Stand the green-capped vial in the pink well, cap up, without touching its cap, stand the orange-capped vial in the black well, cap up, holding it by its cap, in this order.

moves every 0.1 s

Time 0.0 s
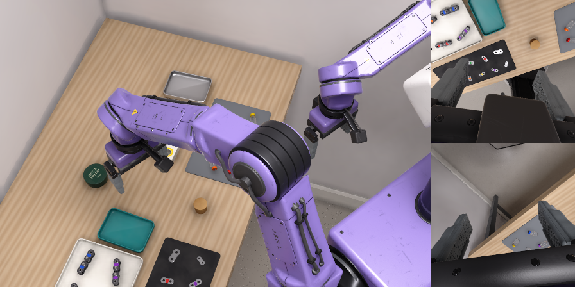C559 R556803437500600500420500440094e629718466 L457787410500600500580500560094e517695363

hold
R500502500 L500502500
R500507500e500508500 L500507500e500508500
R500516500e500516500 L500516500e500516500
R500524500e500523500 L500524500e500523500
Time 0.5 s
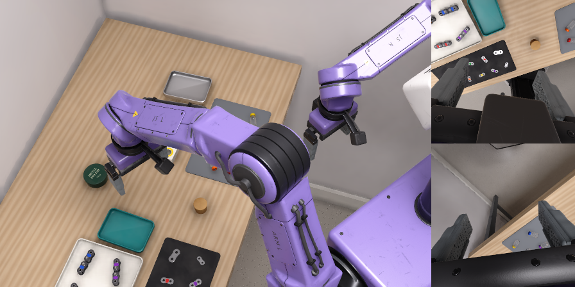C559 R556806437500600500420500440094e629721467 L457790410500600500580500560094e517697363

R500529500e498526501 L500529500e499526501
R500530500e498527501 L500530500e499526501
R500527500e499526501 L500527500e499525501
R500524500e500524500 L500524500e500524500
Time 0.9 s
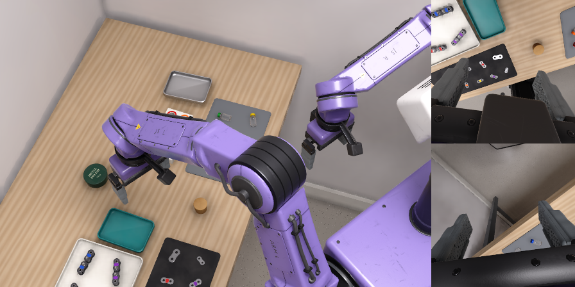C559 R556816437500600500420500440094e628730467 L457800410500600500580500560094e516707364

R500523500e501524500 L500523500e500524500
R500524500e500524500 L500524500e500524500
R500524500e500524500 L500524500e500524500
R500523500e500523500 L500523500e501524499
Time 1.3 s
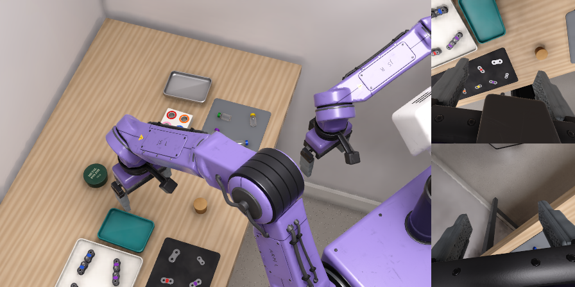C559 R556825437500600500420500440094e628739467 L457809410500600500580500560094e516715364

R500523500e501524500 L500523500e501524499
R501521500e502523499 L500520500e501524499
R500515500e503519499 L500515500e502520498
hold
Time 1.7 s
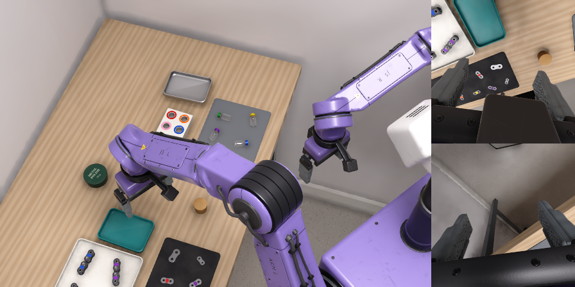C559 R556833437500600500420500440094e629747467 L457816410500600500580500560094e516724364

R500502499
hold
hold
hold
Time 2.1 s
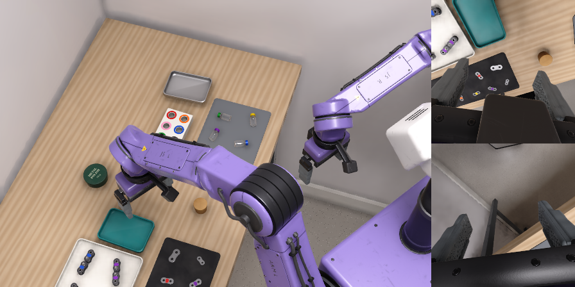C559 R556833437500600500420500440094e629748466 L457817410500600500580500560094e517725363

R497500503500504500460
R494500506500508500460
R489500510500515500460
R485501513500519500468
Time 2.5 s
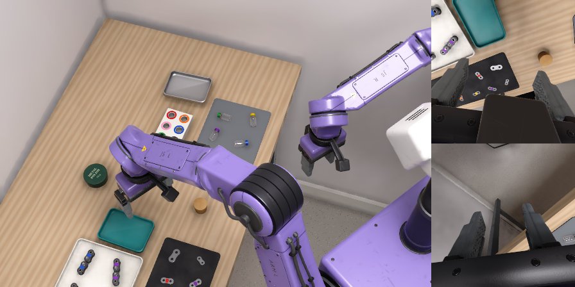C559 R554833439500600500415500448054e628748467 L457817410500600500580500560094e517725363

R483501516500521500500
R483501516500522500500
R483500516500522500500
R483500516500522500500
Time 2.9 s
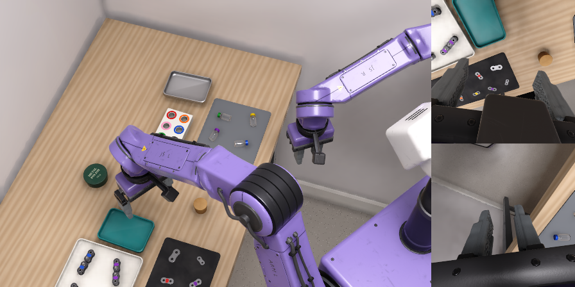C559 R548833445500600500403500476032e624749467 L457817410500600500580500560094e517725363

R482500516501522500500
R482501515501522501500
R483501515500522501500
R483501515500522501500
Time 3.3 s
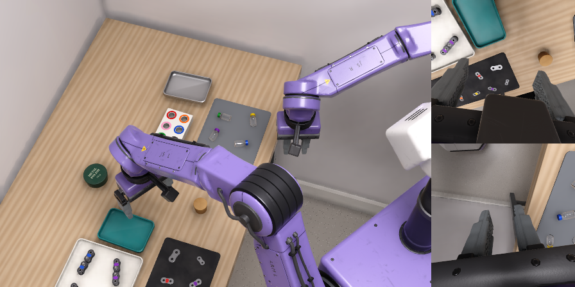C559 R541834451500600500400500504032e619750467 L457817410500600500580500560094e517725363

R483500516500523500500
R483500516500522500500
R483500516500522500500
R483500516501522500500
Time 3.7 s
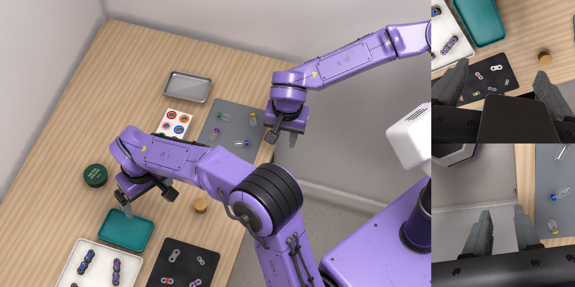C559 R535834457500600500405500532032e614752466 L457817410500600500580500560094e517725363

R483501516501522500500
R483501515501522501500
R483501515500522501500
R482500515500522501500
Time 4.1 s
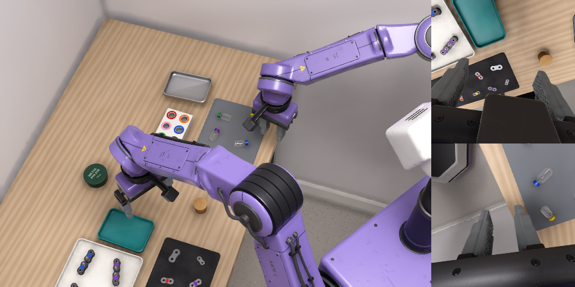C559 R529834462500600500418500557032e609754466 L457817410500600500580500560094e517725363

R483500516500522500500
R482500516501522500500
R483500516501522500500
R483501515500522500500
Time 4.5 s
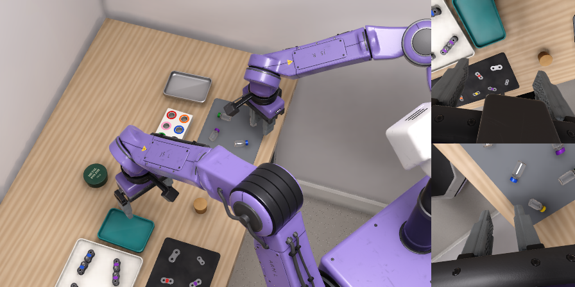C559 R523834468501600500437500578032e604756464 L457817410500600500580500560094e517725363

R483501516500522501500
R483502516500522501500
R483502515501522501500
R483503515501522500500e481508492
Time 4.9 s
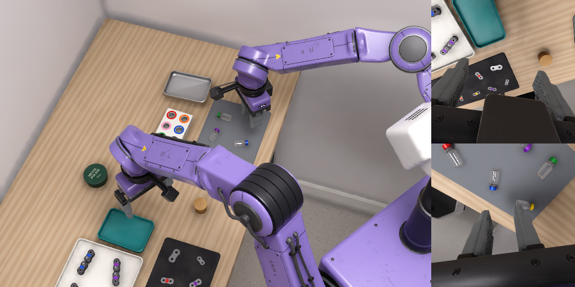C559 R517835474500600500458500591032e598759463 L457817410500600500580500560094e517725363

R483504515501522500500e481509491
R483505515500522500500
R483507515500522501500
R484508515500522501500
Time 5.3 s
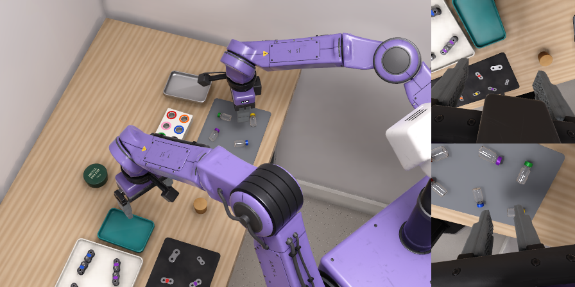C559 R511836479500600500485500599032e591764460 L457817410500600500580500560094e517725363

R485510515501522500500
R485511513501522500500
R486514512501522500500
R487515511500522501500
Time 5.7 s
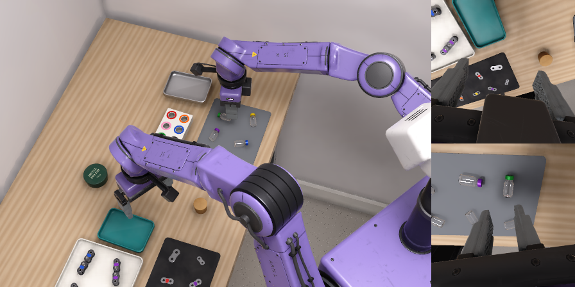C559 R506840484501600500513500599032e583771457 L457817410500600500580500560094e517725363

R490516509500520501500
R492514507500516501500
R495511505501512500500
R496507503501509500500
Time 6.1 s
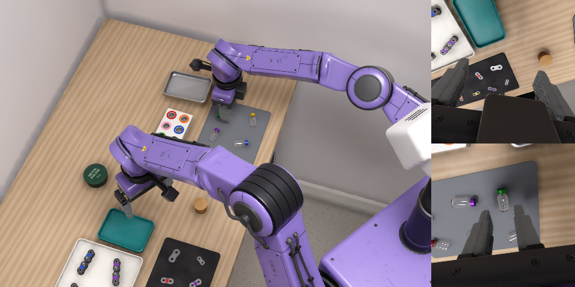C559 R503846487500600500536500593032e579778454 L457817410500600500580500560094e517725363

hold
hold
hold
R499508501500500500497
R499514501500500500496
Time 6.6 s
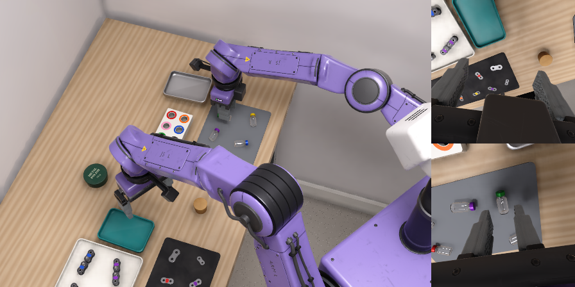C559 R502847488500600500539500592029e578780453 L457817410500600500580500560094e517725363

R499519500
R499516501500500500497
R500513500
R500509500
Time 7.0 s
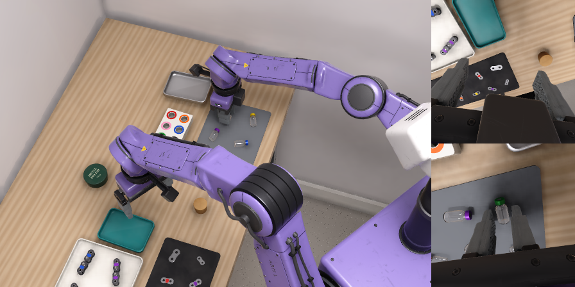C559 R502853488500600500539500592025e576785452 L457817410500600500580500560094e517725363

R500506500
R500503500
hold
hold
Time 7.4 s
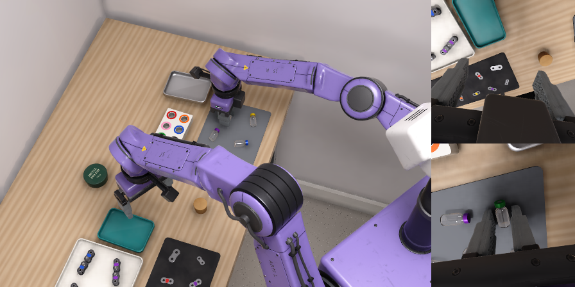C559 R502855488500600500539500592025e576785452 L457817410500600500580500560094e517725363

R500500500
R500500500500500500497
hold
R500500500500500500497
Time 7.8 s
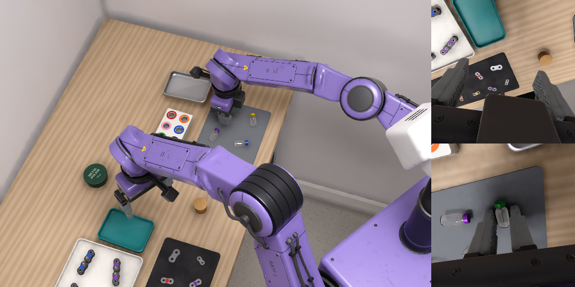C559 R502855488500600500539500592019e576786452 L457817410500600500580500560094e517725363

hold
R500500500500500500497
hold
R500500500500500500497
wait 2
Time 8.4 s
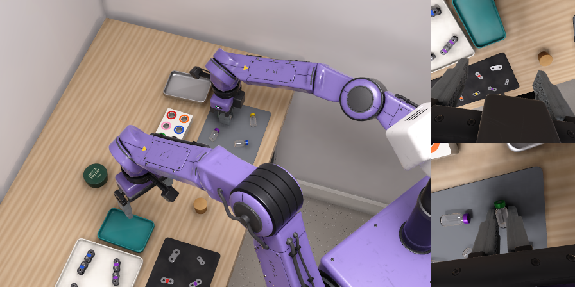C559 R502855488500600500539500592016e576786452 L457817410500600500580500560094e517725363

R500497500500497500496
R501494500500494500509
R501491501500488500500
R501490501500482500500
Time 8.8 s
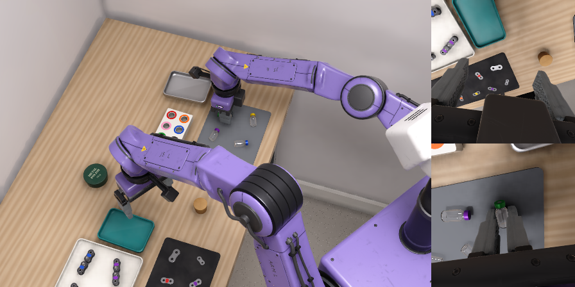C559 R502853488500600500532500595016e577784452 L457817410500600500580500560094e517725363

R501490501500479500500
R501490501500478500500
R503490502500478500500
R504490503500478500500
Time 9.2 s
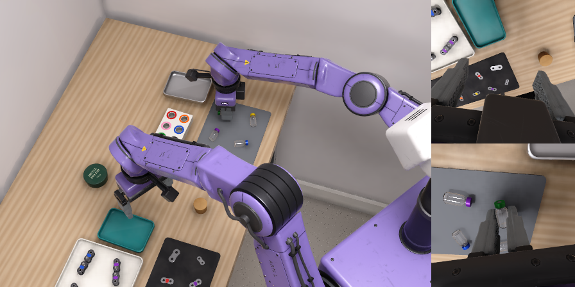C559 R502850488500600500505500600016e577782453 L457817410500600500580500560094e517725363

R507492503500478500500
R508495502499478500500
R510497503500478500500
R510499503500478500500
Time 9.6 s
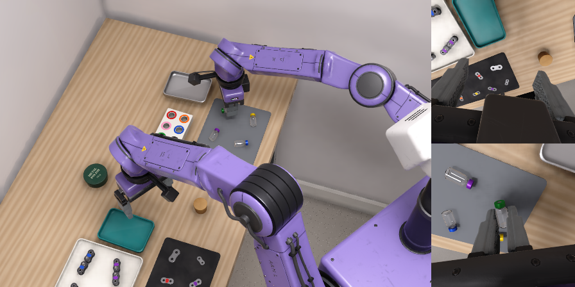C559 R505848489500600500477500597016e581779456 L457817410500600500580500560094e517725363

R510500503500478500500
R509501503499478500500
R508504503500478500500
R507506503500478500500
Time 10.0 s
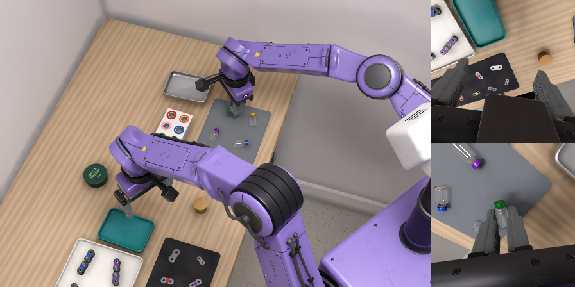C559 R508848491500600500451500587016e585777459 L457817410500600500580500560094e517725363

R505508502500478500500
R503509501500478500500
R501510501500478500500
R500510501500478500500
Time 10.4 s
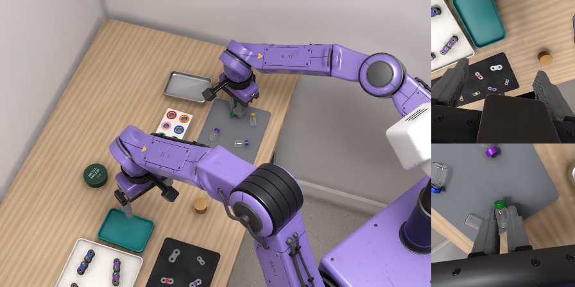C559 R510851491500600500431500573016e586778461 L457817410500600500580500560094e517725363

R499509501500481500500
R499508501500486500500
R500506500500492500500
R500504500500496500516
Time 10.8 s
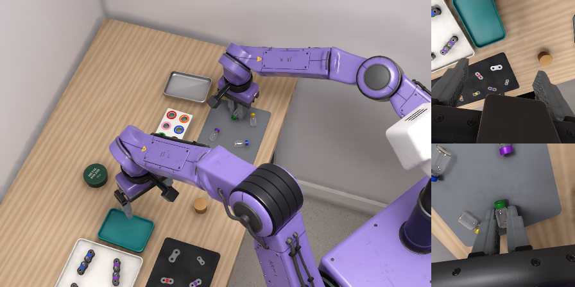C559 R509854491500600500417500555016e585780461 L457817410500600500580500560094e517725363

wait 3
R500500500
hold
hold
R499497498503500498500
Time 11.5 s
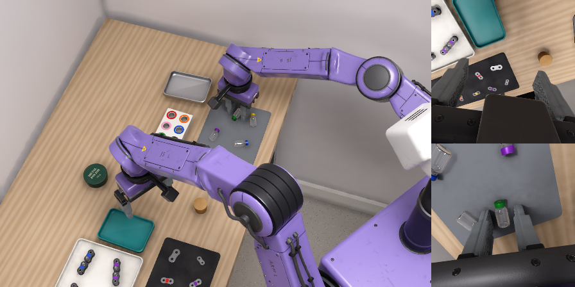C559 R509855491500600500416500554032e585781461 L457817410500600500580500560094e517725363

R498495496506500496500
R496492493511500493500e486489484
R496491492515500491500
R496491492515500491500
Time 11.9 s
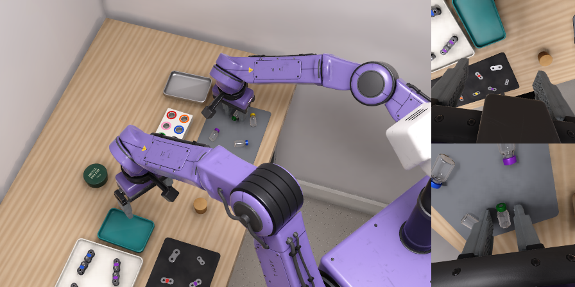C559 R508853490507599511416500554032e581777456 L457817410500600500580500560094e517725363

R497492494513500492500
R498495496510500494500
R498496498508500495500
R499498498
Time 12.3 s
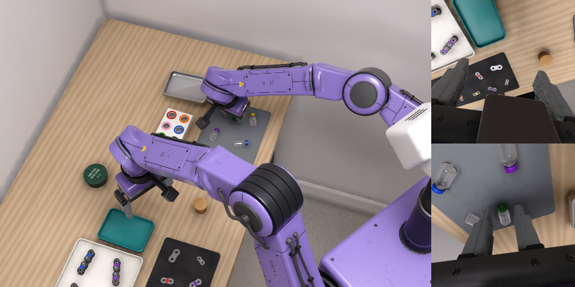C559 R507850488516595526416500554032e576776450 L457817410500600500580500560094e517725363

hold
hold
hold
R500504499500500500497
R500508499
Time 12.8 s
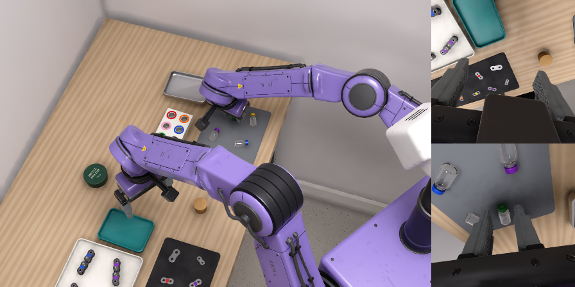C559 R507850488517595526416500554030e575777449 L457817410500600500580500560094e517725363

R500510499499500500500
R500508500499500500497
R500505500
R500503500
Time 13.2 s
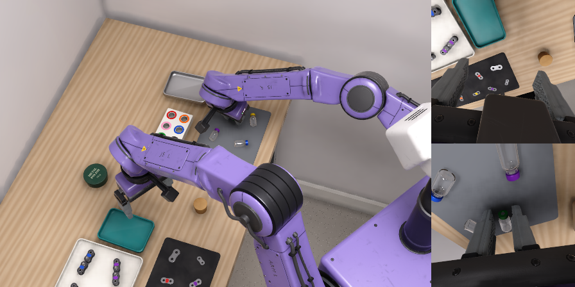C559 R507853487517595526416501554026e575779449 L457817410500600500580500560094e517725363

hold
hold
hold
R500500500500500501497
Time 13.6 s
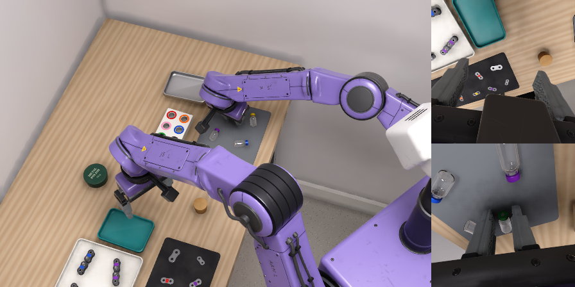C559 R507854487517595526416501554026e575779449 L457817410500600500580500560094e517725363

R500500500500500501496
hold
R500500500500500500497
hold
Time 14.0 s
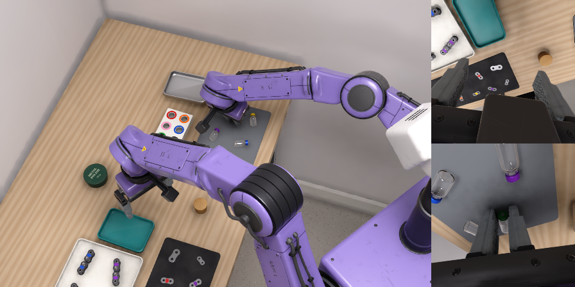C559 R507854487516595526416500554019e575779450 L457817410500600500580500560094e517725363

R500500500500500500497
hold
R501499500500500500497
hold
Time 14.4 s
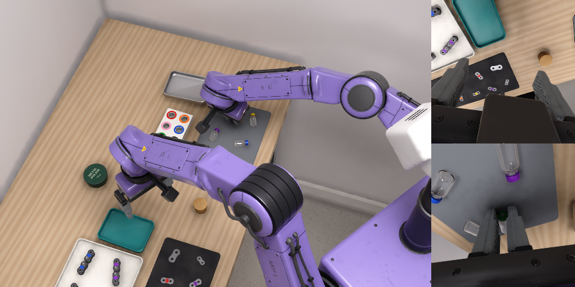C559 R507854487516595526416500554016e575779450 L457817410500600500580500560094e517725363

hold
R500500500500500500496
R500500500500500500509
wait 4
R500491500499501502500
R500483500497502504500
R499475500494505509500
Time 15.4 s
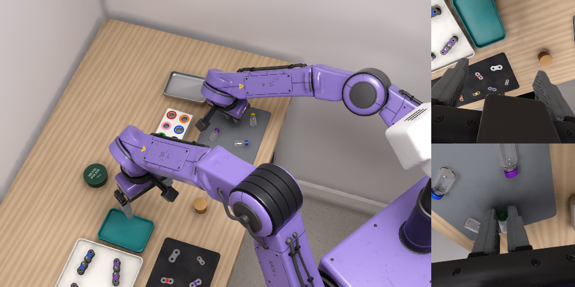C559 R507851487515596524416499555016e577776451 L457817410500600500580500560094e517725363

R498473499491507513500
R494473499489508517500
R490475498488509518500
R484480497488509518500
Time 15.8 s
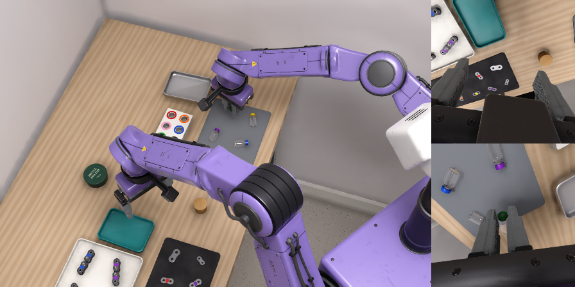C559 R506843487500599514422492562016e585770458 L457817410500600500580500560094e517725363

R479486496488509518500
R476492496489509518500
R474495496489509518500
R474497496489509518500
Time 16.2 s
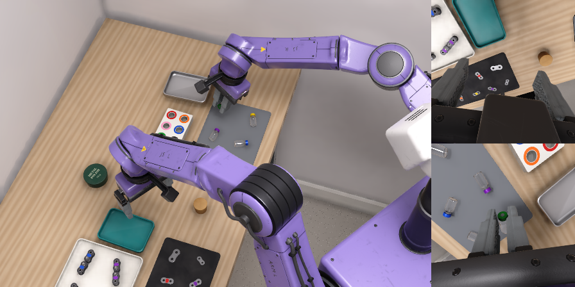C559 R497838486476597500434484573016e589772462 L457817410500600500580500560094e517725363

R474498496488509518500
R474499495488509518500
R474499496488509518500
R475499496489509518500
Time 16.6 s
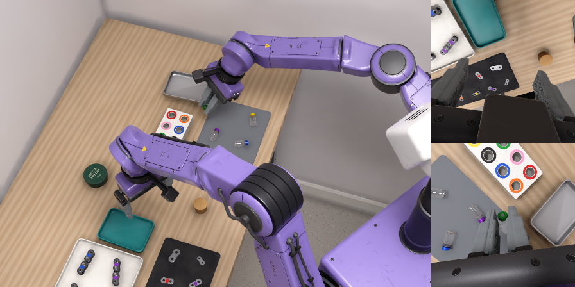C559 R487837484455589490446482582016e592778465 L457817410500600500580500560094e517725363

R475499496489509519500
R475499495489509519500
R475499495488509519500
R475499496488509518500
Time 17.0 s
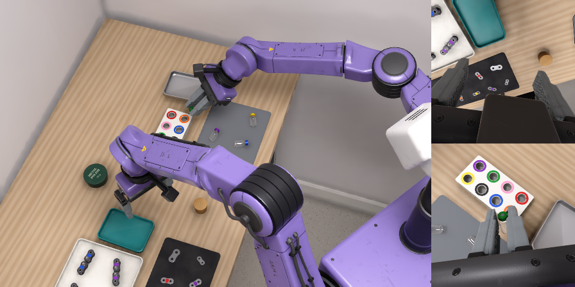C559 R478836483435574485460483590016e594785468 L457817410500600500580500560094e517725363

R475499496489509518500e503521501
R475500496489509518500
R475500495489509518500
R476503495489509519500
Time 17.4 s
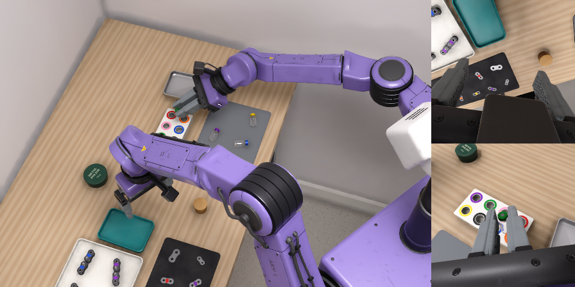C559 R469836482419556484474489596016e594793467 L457817410500600500580500560094e517724364

R477505495489509518500
R481509497490508516500
R486511498491507514500
R492514498494505510500
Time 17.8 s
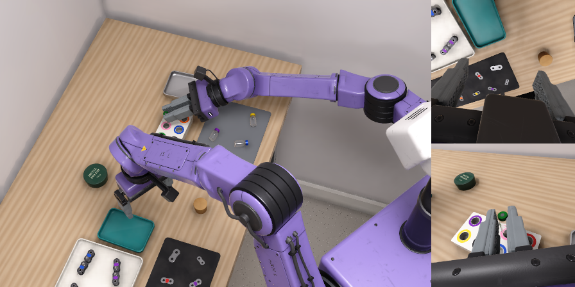C559 R463838481409538486484496599016e592806464 L457817410500600500580500560094e517725363

R497514499497504506500
R499510499499502503500
hold
hold
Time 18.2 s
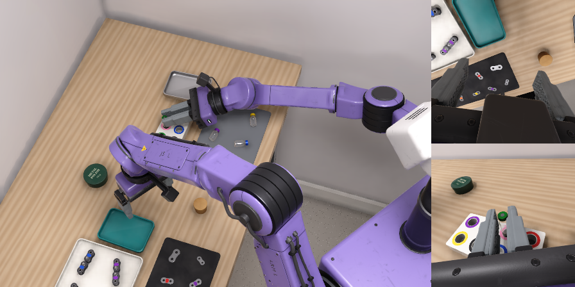C559 R461842481405531489488499599016e592811462 L457817410500600500580500560094e517725363

hold
hold
R500501501
R501503501
R501505501
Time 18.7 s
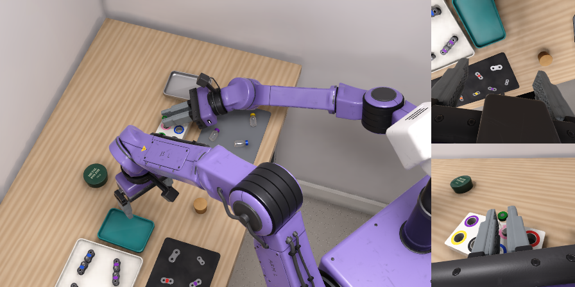C559 R461843481405531489488499599016e592812462 L457817410500600500580500560094e517725363

R500505500
R500504500
R500504500
R500505500
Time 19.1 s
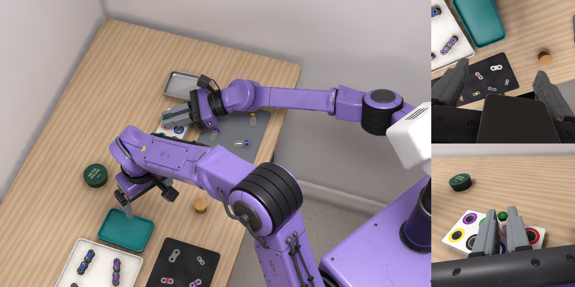C559 R461844481405531489488499599016e592813461 L457817410500600500580500560094e517725363

R500505500
R500505500
R500505500
R500505500
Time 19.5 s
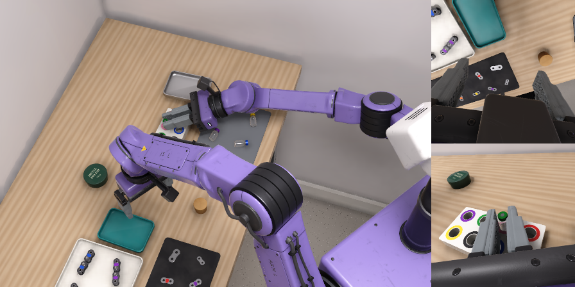C559 R461847481405531489488499599016e591814460 L457817410500600500580500560094e517725363

R500505500
hold
hold
hold
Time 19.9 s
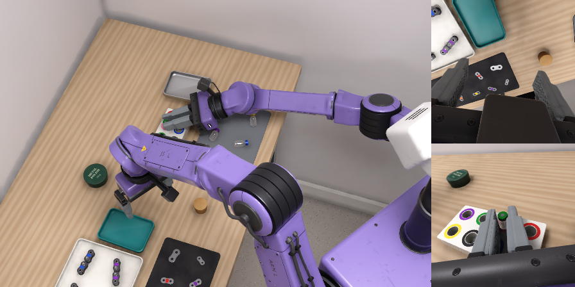C559 R461847481405531489488499599016e591815459 L457817410500600500580500560094e517725363

R500501500500500500510
hold
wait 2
R501499500
R501496500
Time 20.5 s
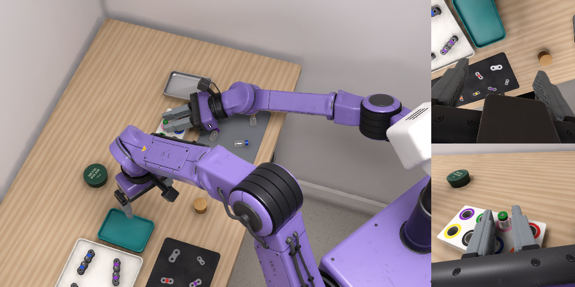C559 R461847481405530489488500599026e591815459 L457817410500600500580500560094e517725363

R502489501
R504481500
R505478500
R505481500
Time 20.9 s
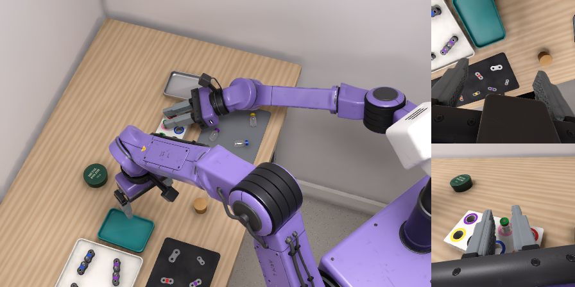C559 R462842481405531489489499599026e594812463 L457817410500600500580500560094e517725363

R503488501
R501494500
R500498500
hold
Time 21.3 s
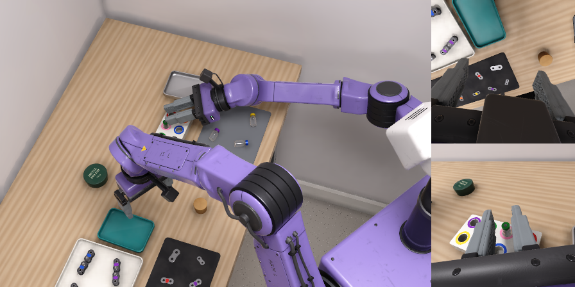C559 R463839481405531489488499599026e595810464 L457817410500600500580500560094e516725363

hold
R508491500 L507503507503502501460
R516482500 L515508517506504503460
R529470500 L525514529510507505460
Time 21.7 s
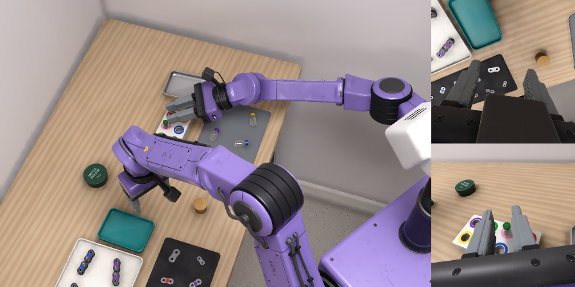C559 R465836481405531489489499599026e598808467 L459818412499600503581499558054e518724363

R540464499e544465529 L533518538513509507470
R548462499e552460527 L537521542516511508500
R552464498e554462521 L538522544517511508500
R554468497e555466515 L538522544517511508500e505501503
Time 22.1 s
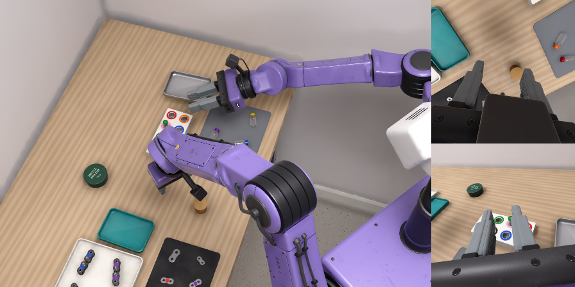C559 R481823481405530490489499599026e616794476 L472826427492597521588497547048e522723364

R556473497e555472510 L538523544517511508500
R558479498e557481505 L537527543517512508500
R560483498e559487500 L535528541517511508500
R561488497e562493495 L529529534515510507500
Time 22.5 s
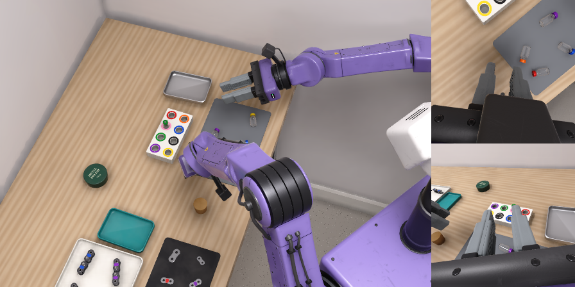C559 R502815480405530490489499599026e637785479 L485835442487590542594498534024e520726367

R561492497e563499490 L523528526513508506500
R562493497 L515523518510506504500e473515509
R562494497 L510517511507505503500e476512507
R562494497 L505509506
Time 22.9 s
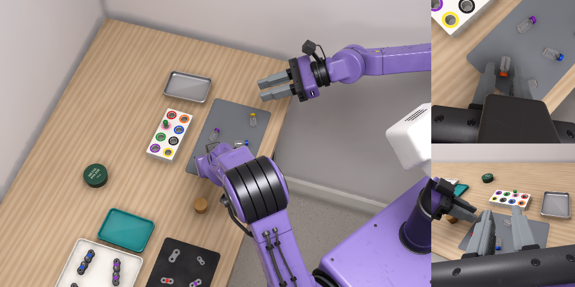C559 R525812479405530490489499599026e659785473 L492844450486583554597500526024e512731371

R562495498 L503505502
R562495498 L501501501501500500500
R563495498 L500500500
R562495498
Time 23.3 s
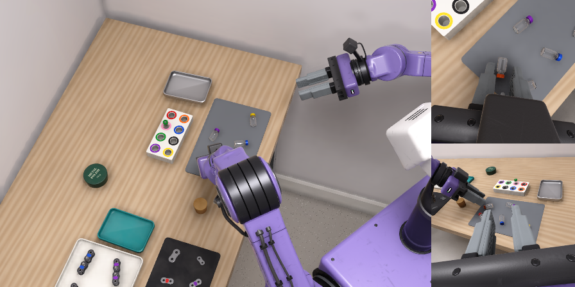C559 R548811477405530490489499599026e680788461 L493845450486582556597500524024e510732371

R561494498
R554495498
R546496498
R534497499
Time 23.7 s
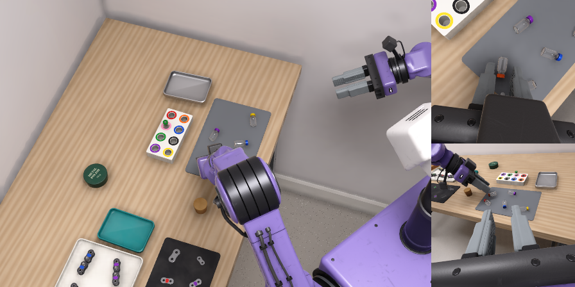C559 R568809476405530490489499599026e694790444 L493845450486582556597500524024e510732371

R524498499e513498479
R514499500
hold
hold
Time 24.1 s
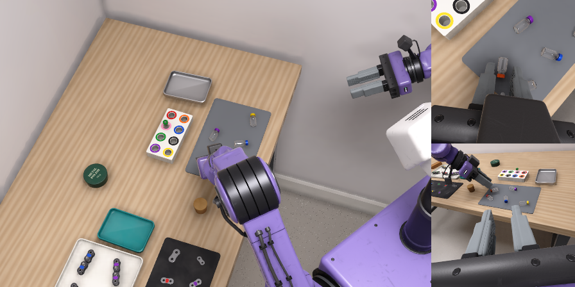C559 R574808476405530489489499599026e698790438 L493845450486582556597500525024e510732371

hold
hold
L500507499
L501514499
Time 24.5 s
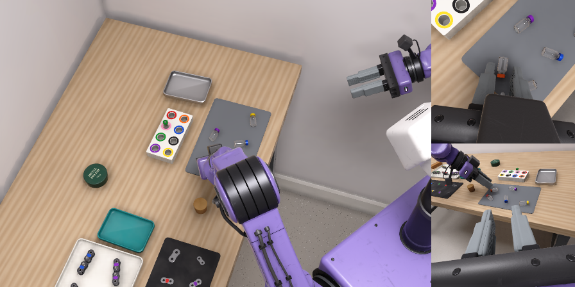C559 R574808476405530489488499599026e698790438 L492846450486582556597500525024e509732372

L501518499
L500516500
L500512500
L500508500
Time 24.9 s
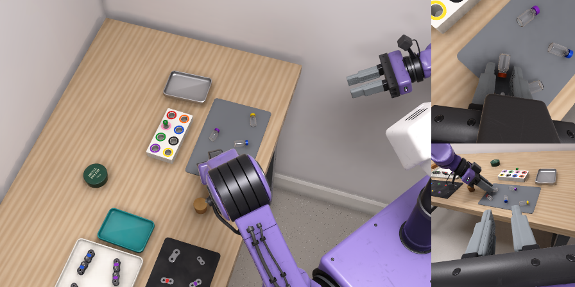C559 R574808476405531489488499599026e698790438 L493852450486582556597500525024e506736374

L500505500
L500503500
hold
hold
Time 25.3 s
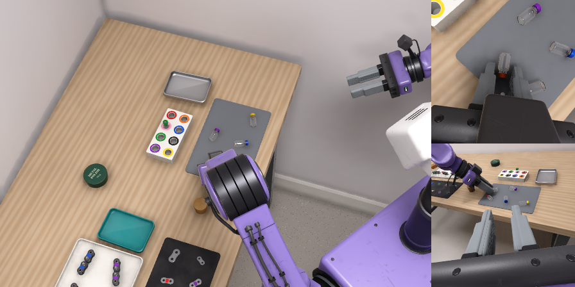C559 R574808476405530489488499599026e698790438 L493853450486582556597500525024e505737375

L500500500500500500486
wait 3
L500500500500500500497
L500500500500500500497
L500500500500500500497
L500500500500500500497
L500500500500500500497
L500500500500500500497
L500499500500500500497
L500493500500498498497
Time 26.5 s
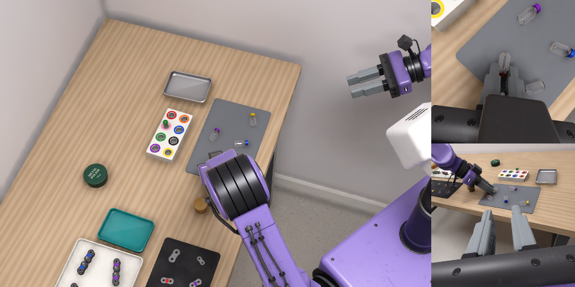C559 R574808476405530489488499599026e698790438 L493853450486582556597500525012e506737375

L500486500500496496497
L500483500499492491497
L501485500499488487497
L501487501499485484497
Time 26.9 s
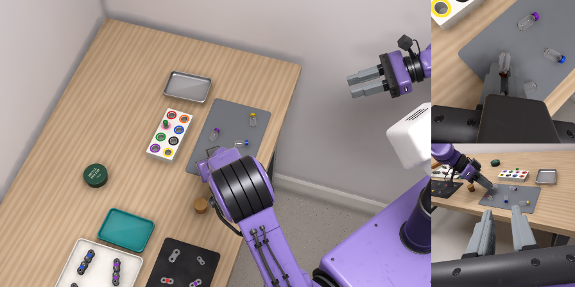C559 R574808476405530489488499599026e698790438 L493848450489583554594491533012e507734372

L500488501499484483497
L499487501499484483497
L499486502499484483497
L498487502499484483497
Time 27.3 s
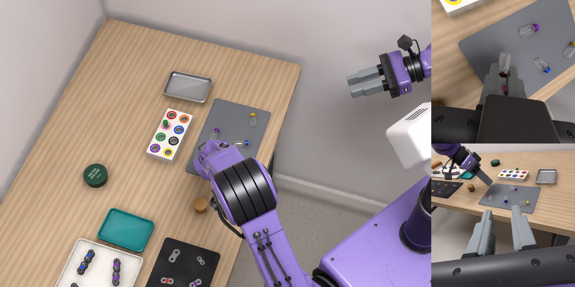C559 R574808476405530489488499599026e698790438 L493843451496586551581473551012e509732370

L496488504499484483497
L494490505499484483497
L493491505499484483497
L492492505499484483497
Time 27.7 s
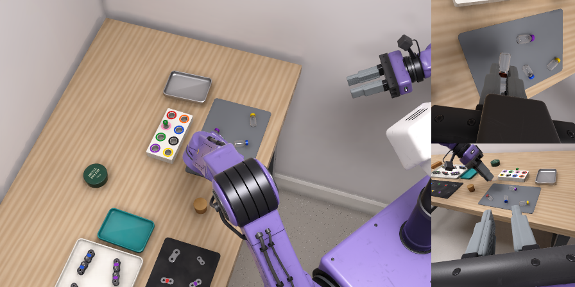C559 R574808476405530489488499599026e698790438 L491839452505587550562458567012e509731370

L491493506499484483497
L491495507499484483497
L490497507499484483497
L490498507499485483497
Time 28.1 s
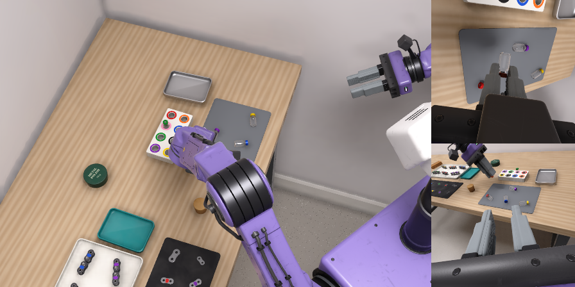C559 R574808476405530489488499599026e698790438 L488837455513586550536449578012e506733371

L490498507499485483497
L489499507499484483497
L489499508499484484497
L489499508499484484505
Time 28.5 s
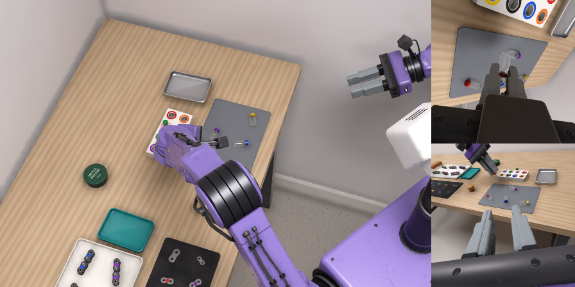C559 R574808476405531489488499599026e698790438 L484837457521583552509446583012e501737372

L489499507499484483500
L489499507499484483500
L489499507499484483500e490510503
L489499507499484483500
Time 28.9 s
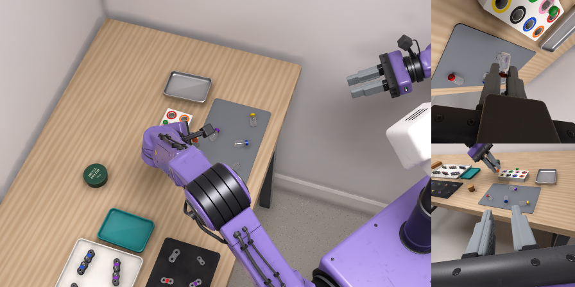C559 R574808476405531489488499599026e698790438 L480836460527579555481448583012e497740373

L489499507499484483500
L489499507500484484500
L488499507500484484500
L488499507499484483500
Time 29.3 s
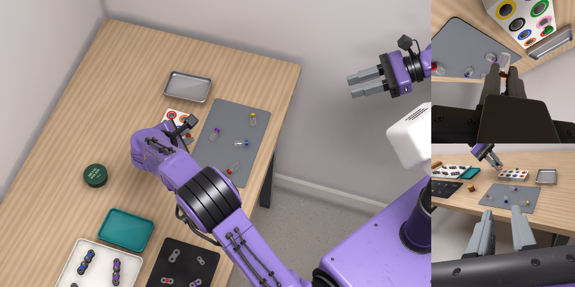C559 R574808476405530489488499599026e698790438 L476836463532573560454456577012e493744373

L488499507499484483500
L489501507499484483500
L489501507499484483500
L489502507499484484500
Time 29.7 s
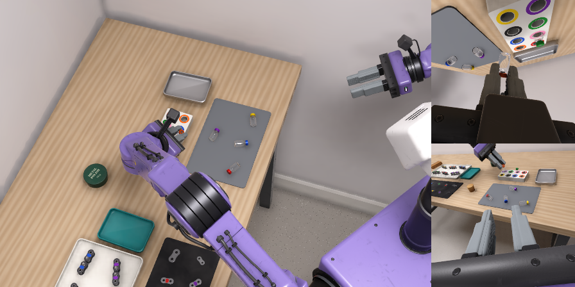C559 R574808476405530489488499599026e698790438 L472836466534567566431470566012e488748373

L489503506499484484500
L490505506500484484500
L491506505499484483500
L492507503499486485500
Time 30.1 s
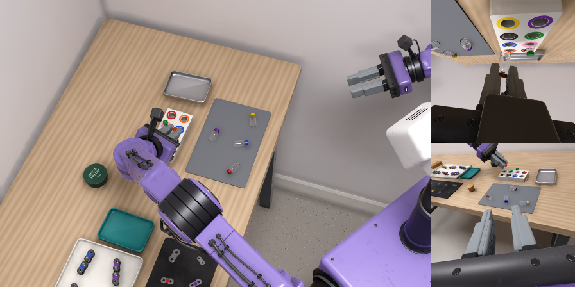C559 R574808476405530489488499599026e698790438 L468838468534561572415487551012e485752372

L494508502499488488500
L497509501500491492500
L499510501500495495500
L499508500500497497500
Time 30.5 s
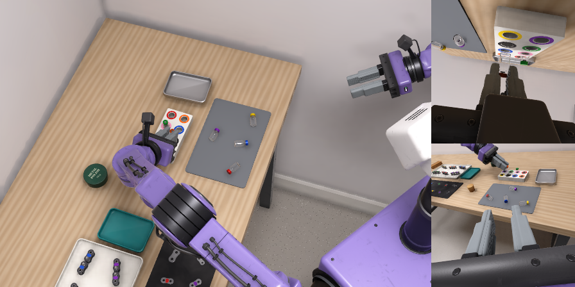C559 R574808476405530489488499599026e698790438 L467841468532558575408499540012e482756372

hold
L500501500
hold
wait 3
L500501499500500501500
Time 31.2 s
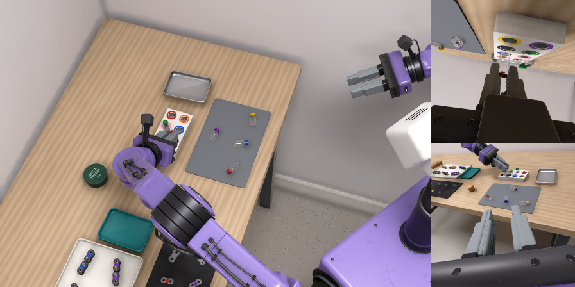C559 R574808476405530489488499599026e698790438 L467842469532557575408500539012e482756372

L500503499
L500504499501500501500
L500505500
L500505500
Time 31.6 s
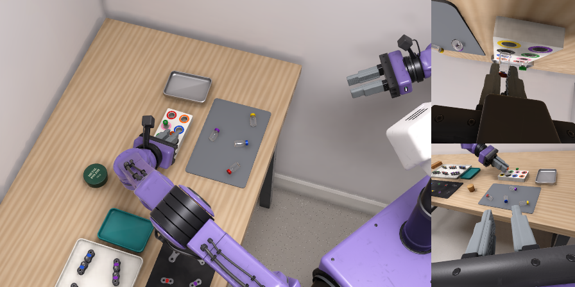C559 R574808476405530489488499599026e698790438 L467843468531557576408499539012e481757372

L500505500e502502504
L500505500e502502504
L500505500e501503503
L500505500
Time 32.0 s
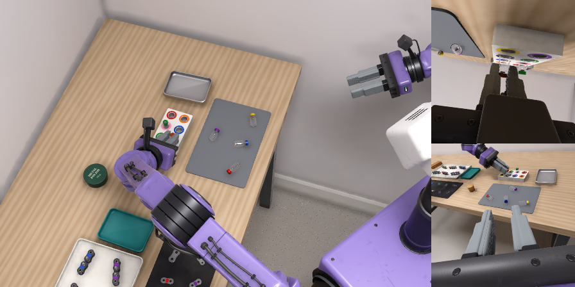C559 R574808476405530489488499599026e698790438 L467845468531557576408499539012e482758373

L500505500
L500505500
L500505500
hold
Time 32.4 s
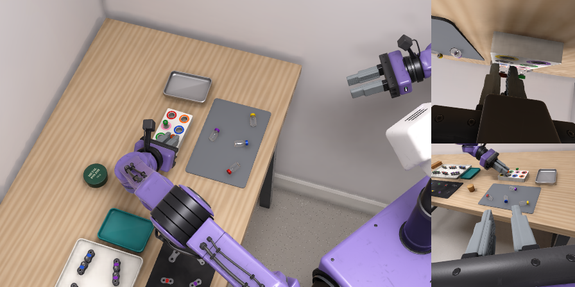C559 R574808476405530489488499599026e698790438 L467847468531557576408499539012e481759373

hold
hold
L500500499500500500512
hold
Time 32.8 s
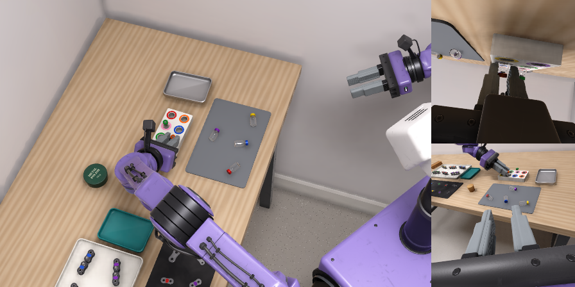C559 R574808476405530489488499599026e698790438 L467848468531557576408499539015e481760373

hold
hold
L500499500
L500494500
L500485498
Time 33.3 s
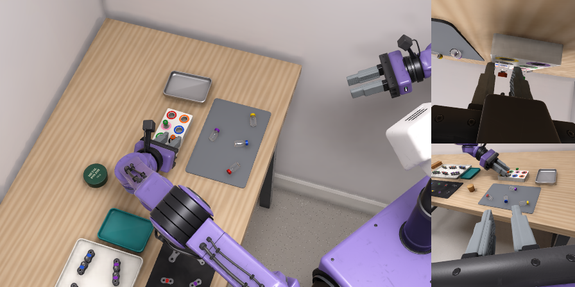C559 R574808476405530489488499599026e698790438 L467847468531557576408499539024e481759373

L501469494
L503455489
L509449481
L515453475
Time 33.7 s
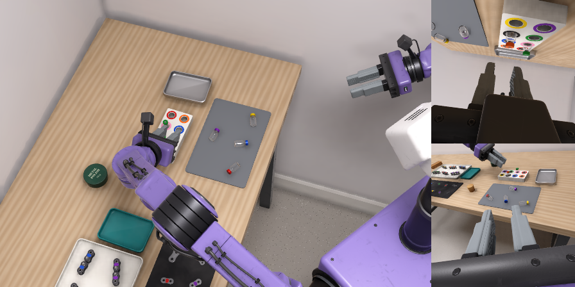C559 R574808476405530489488499599026e698790438 L467836466531557576408498539024e484749367

L516464476e516465476
L513476482e513475483
L508487490
hold
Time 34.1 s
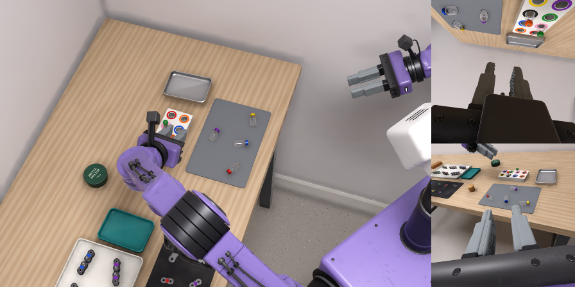C559 R574808476405530489488499599026e698789438 L473823458531557576408498539024e488738360

hold
hold
hold
hold
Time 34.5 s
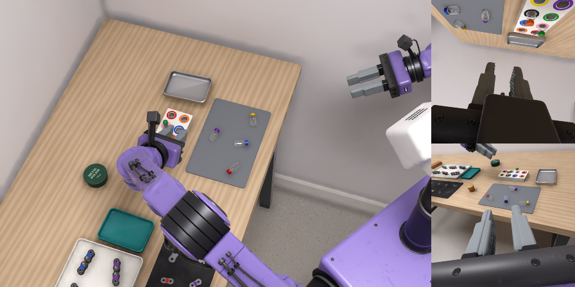C559 R574808476405530489488499599026e698789438 L473823457531557576408499539024e488738359

hold
hold
hold
hold
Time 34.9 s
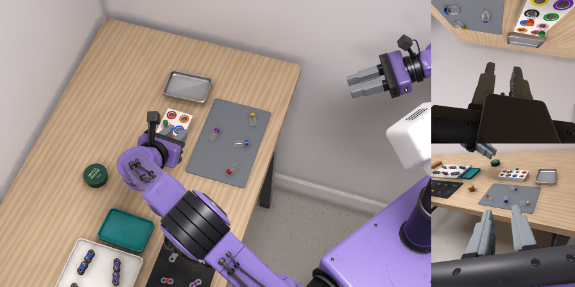C559 R574808476405530489488499599026e698789438 L473823457531557576408499539024e488738359

done
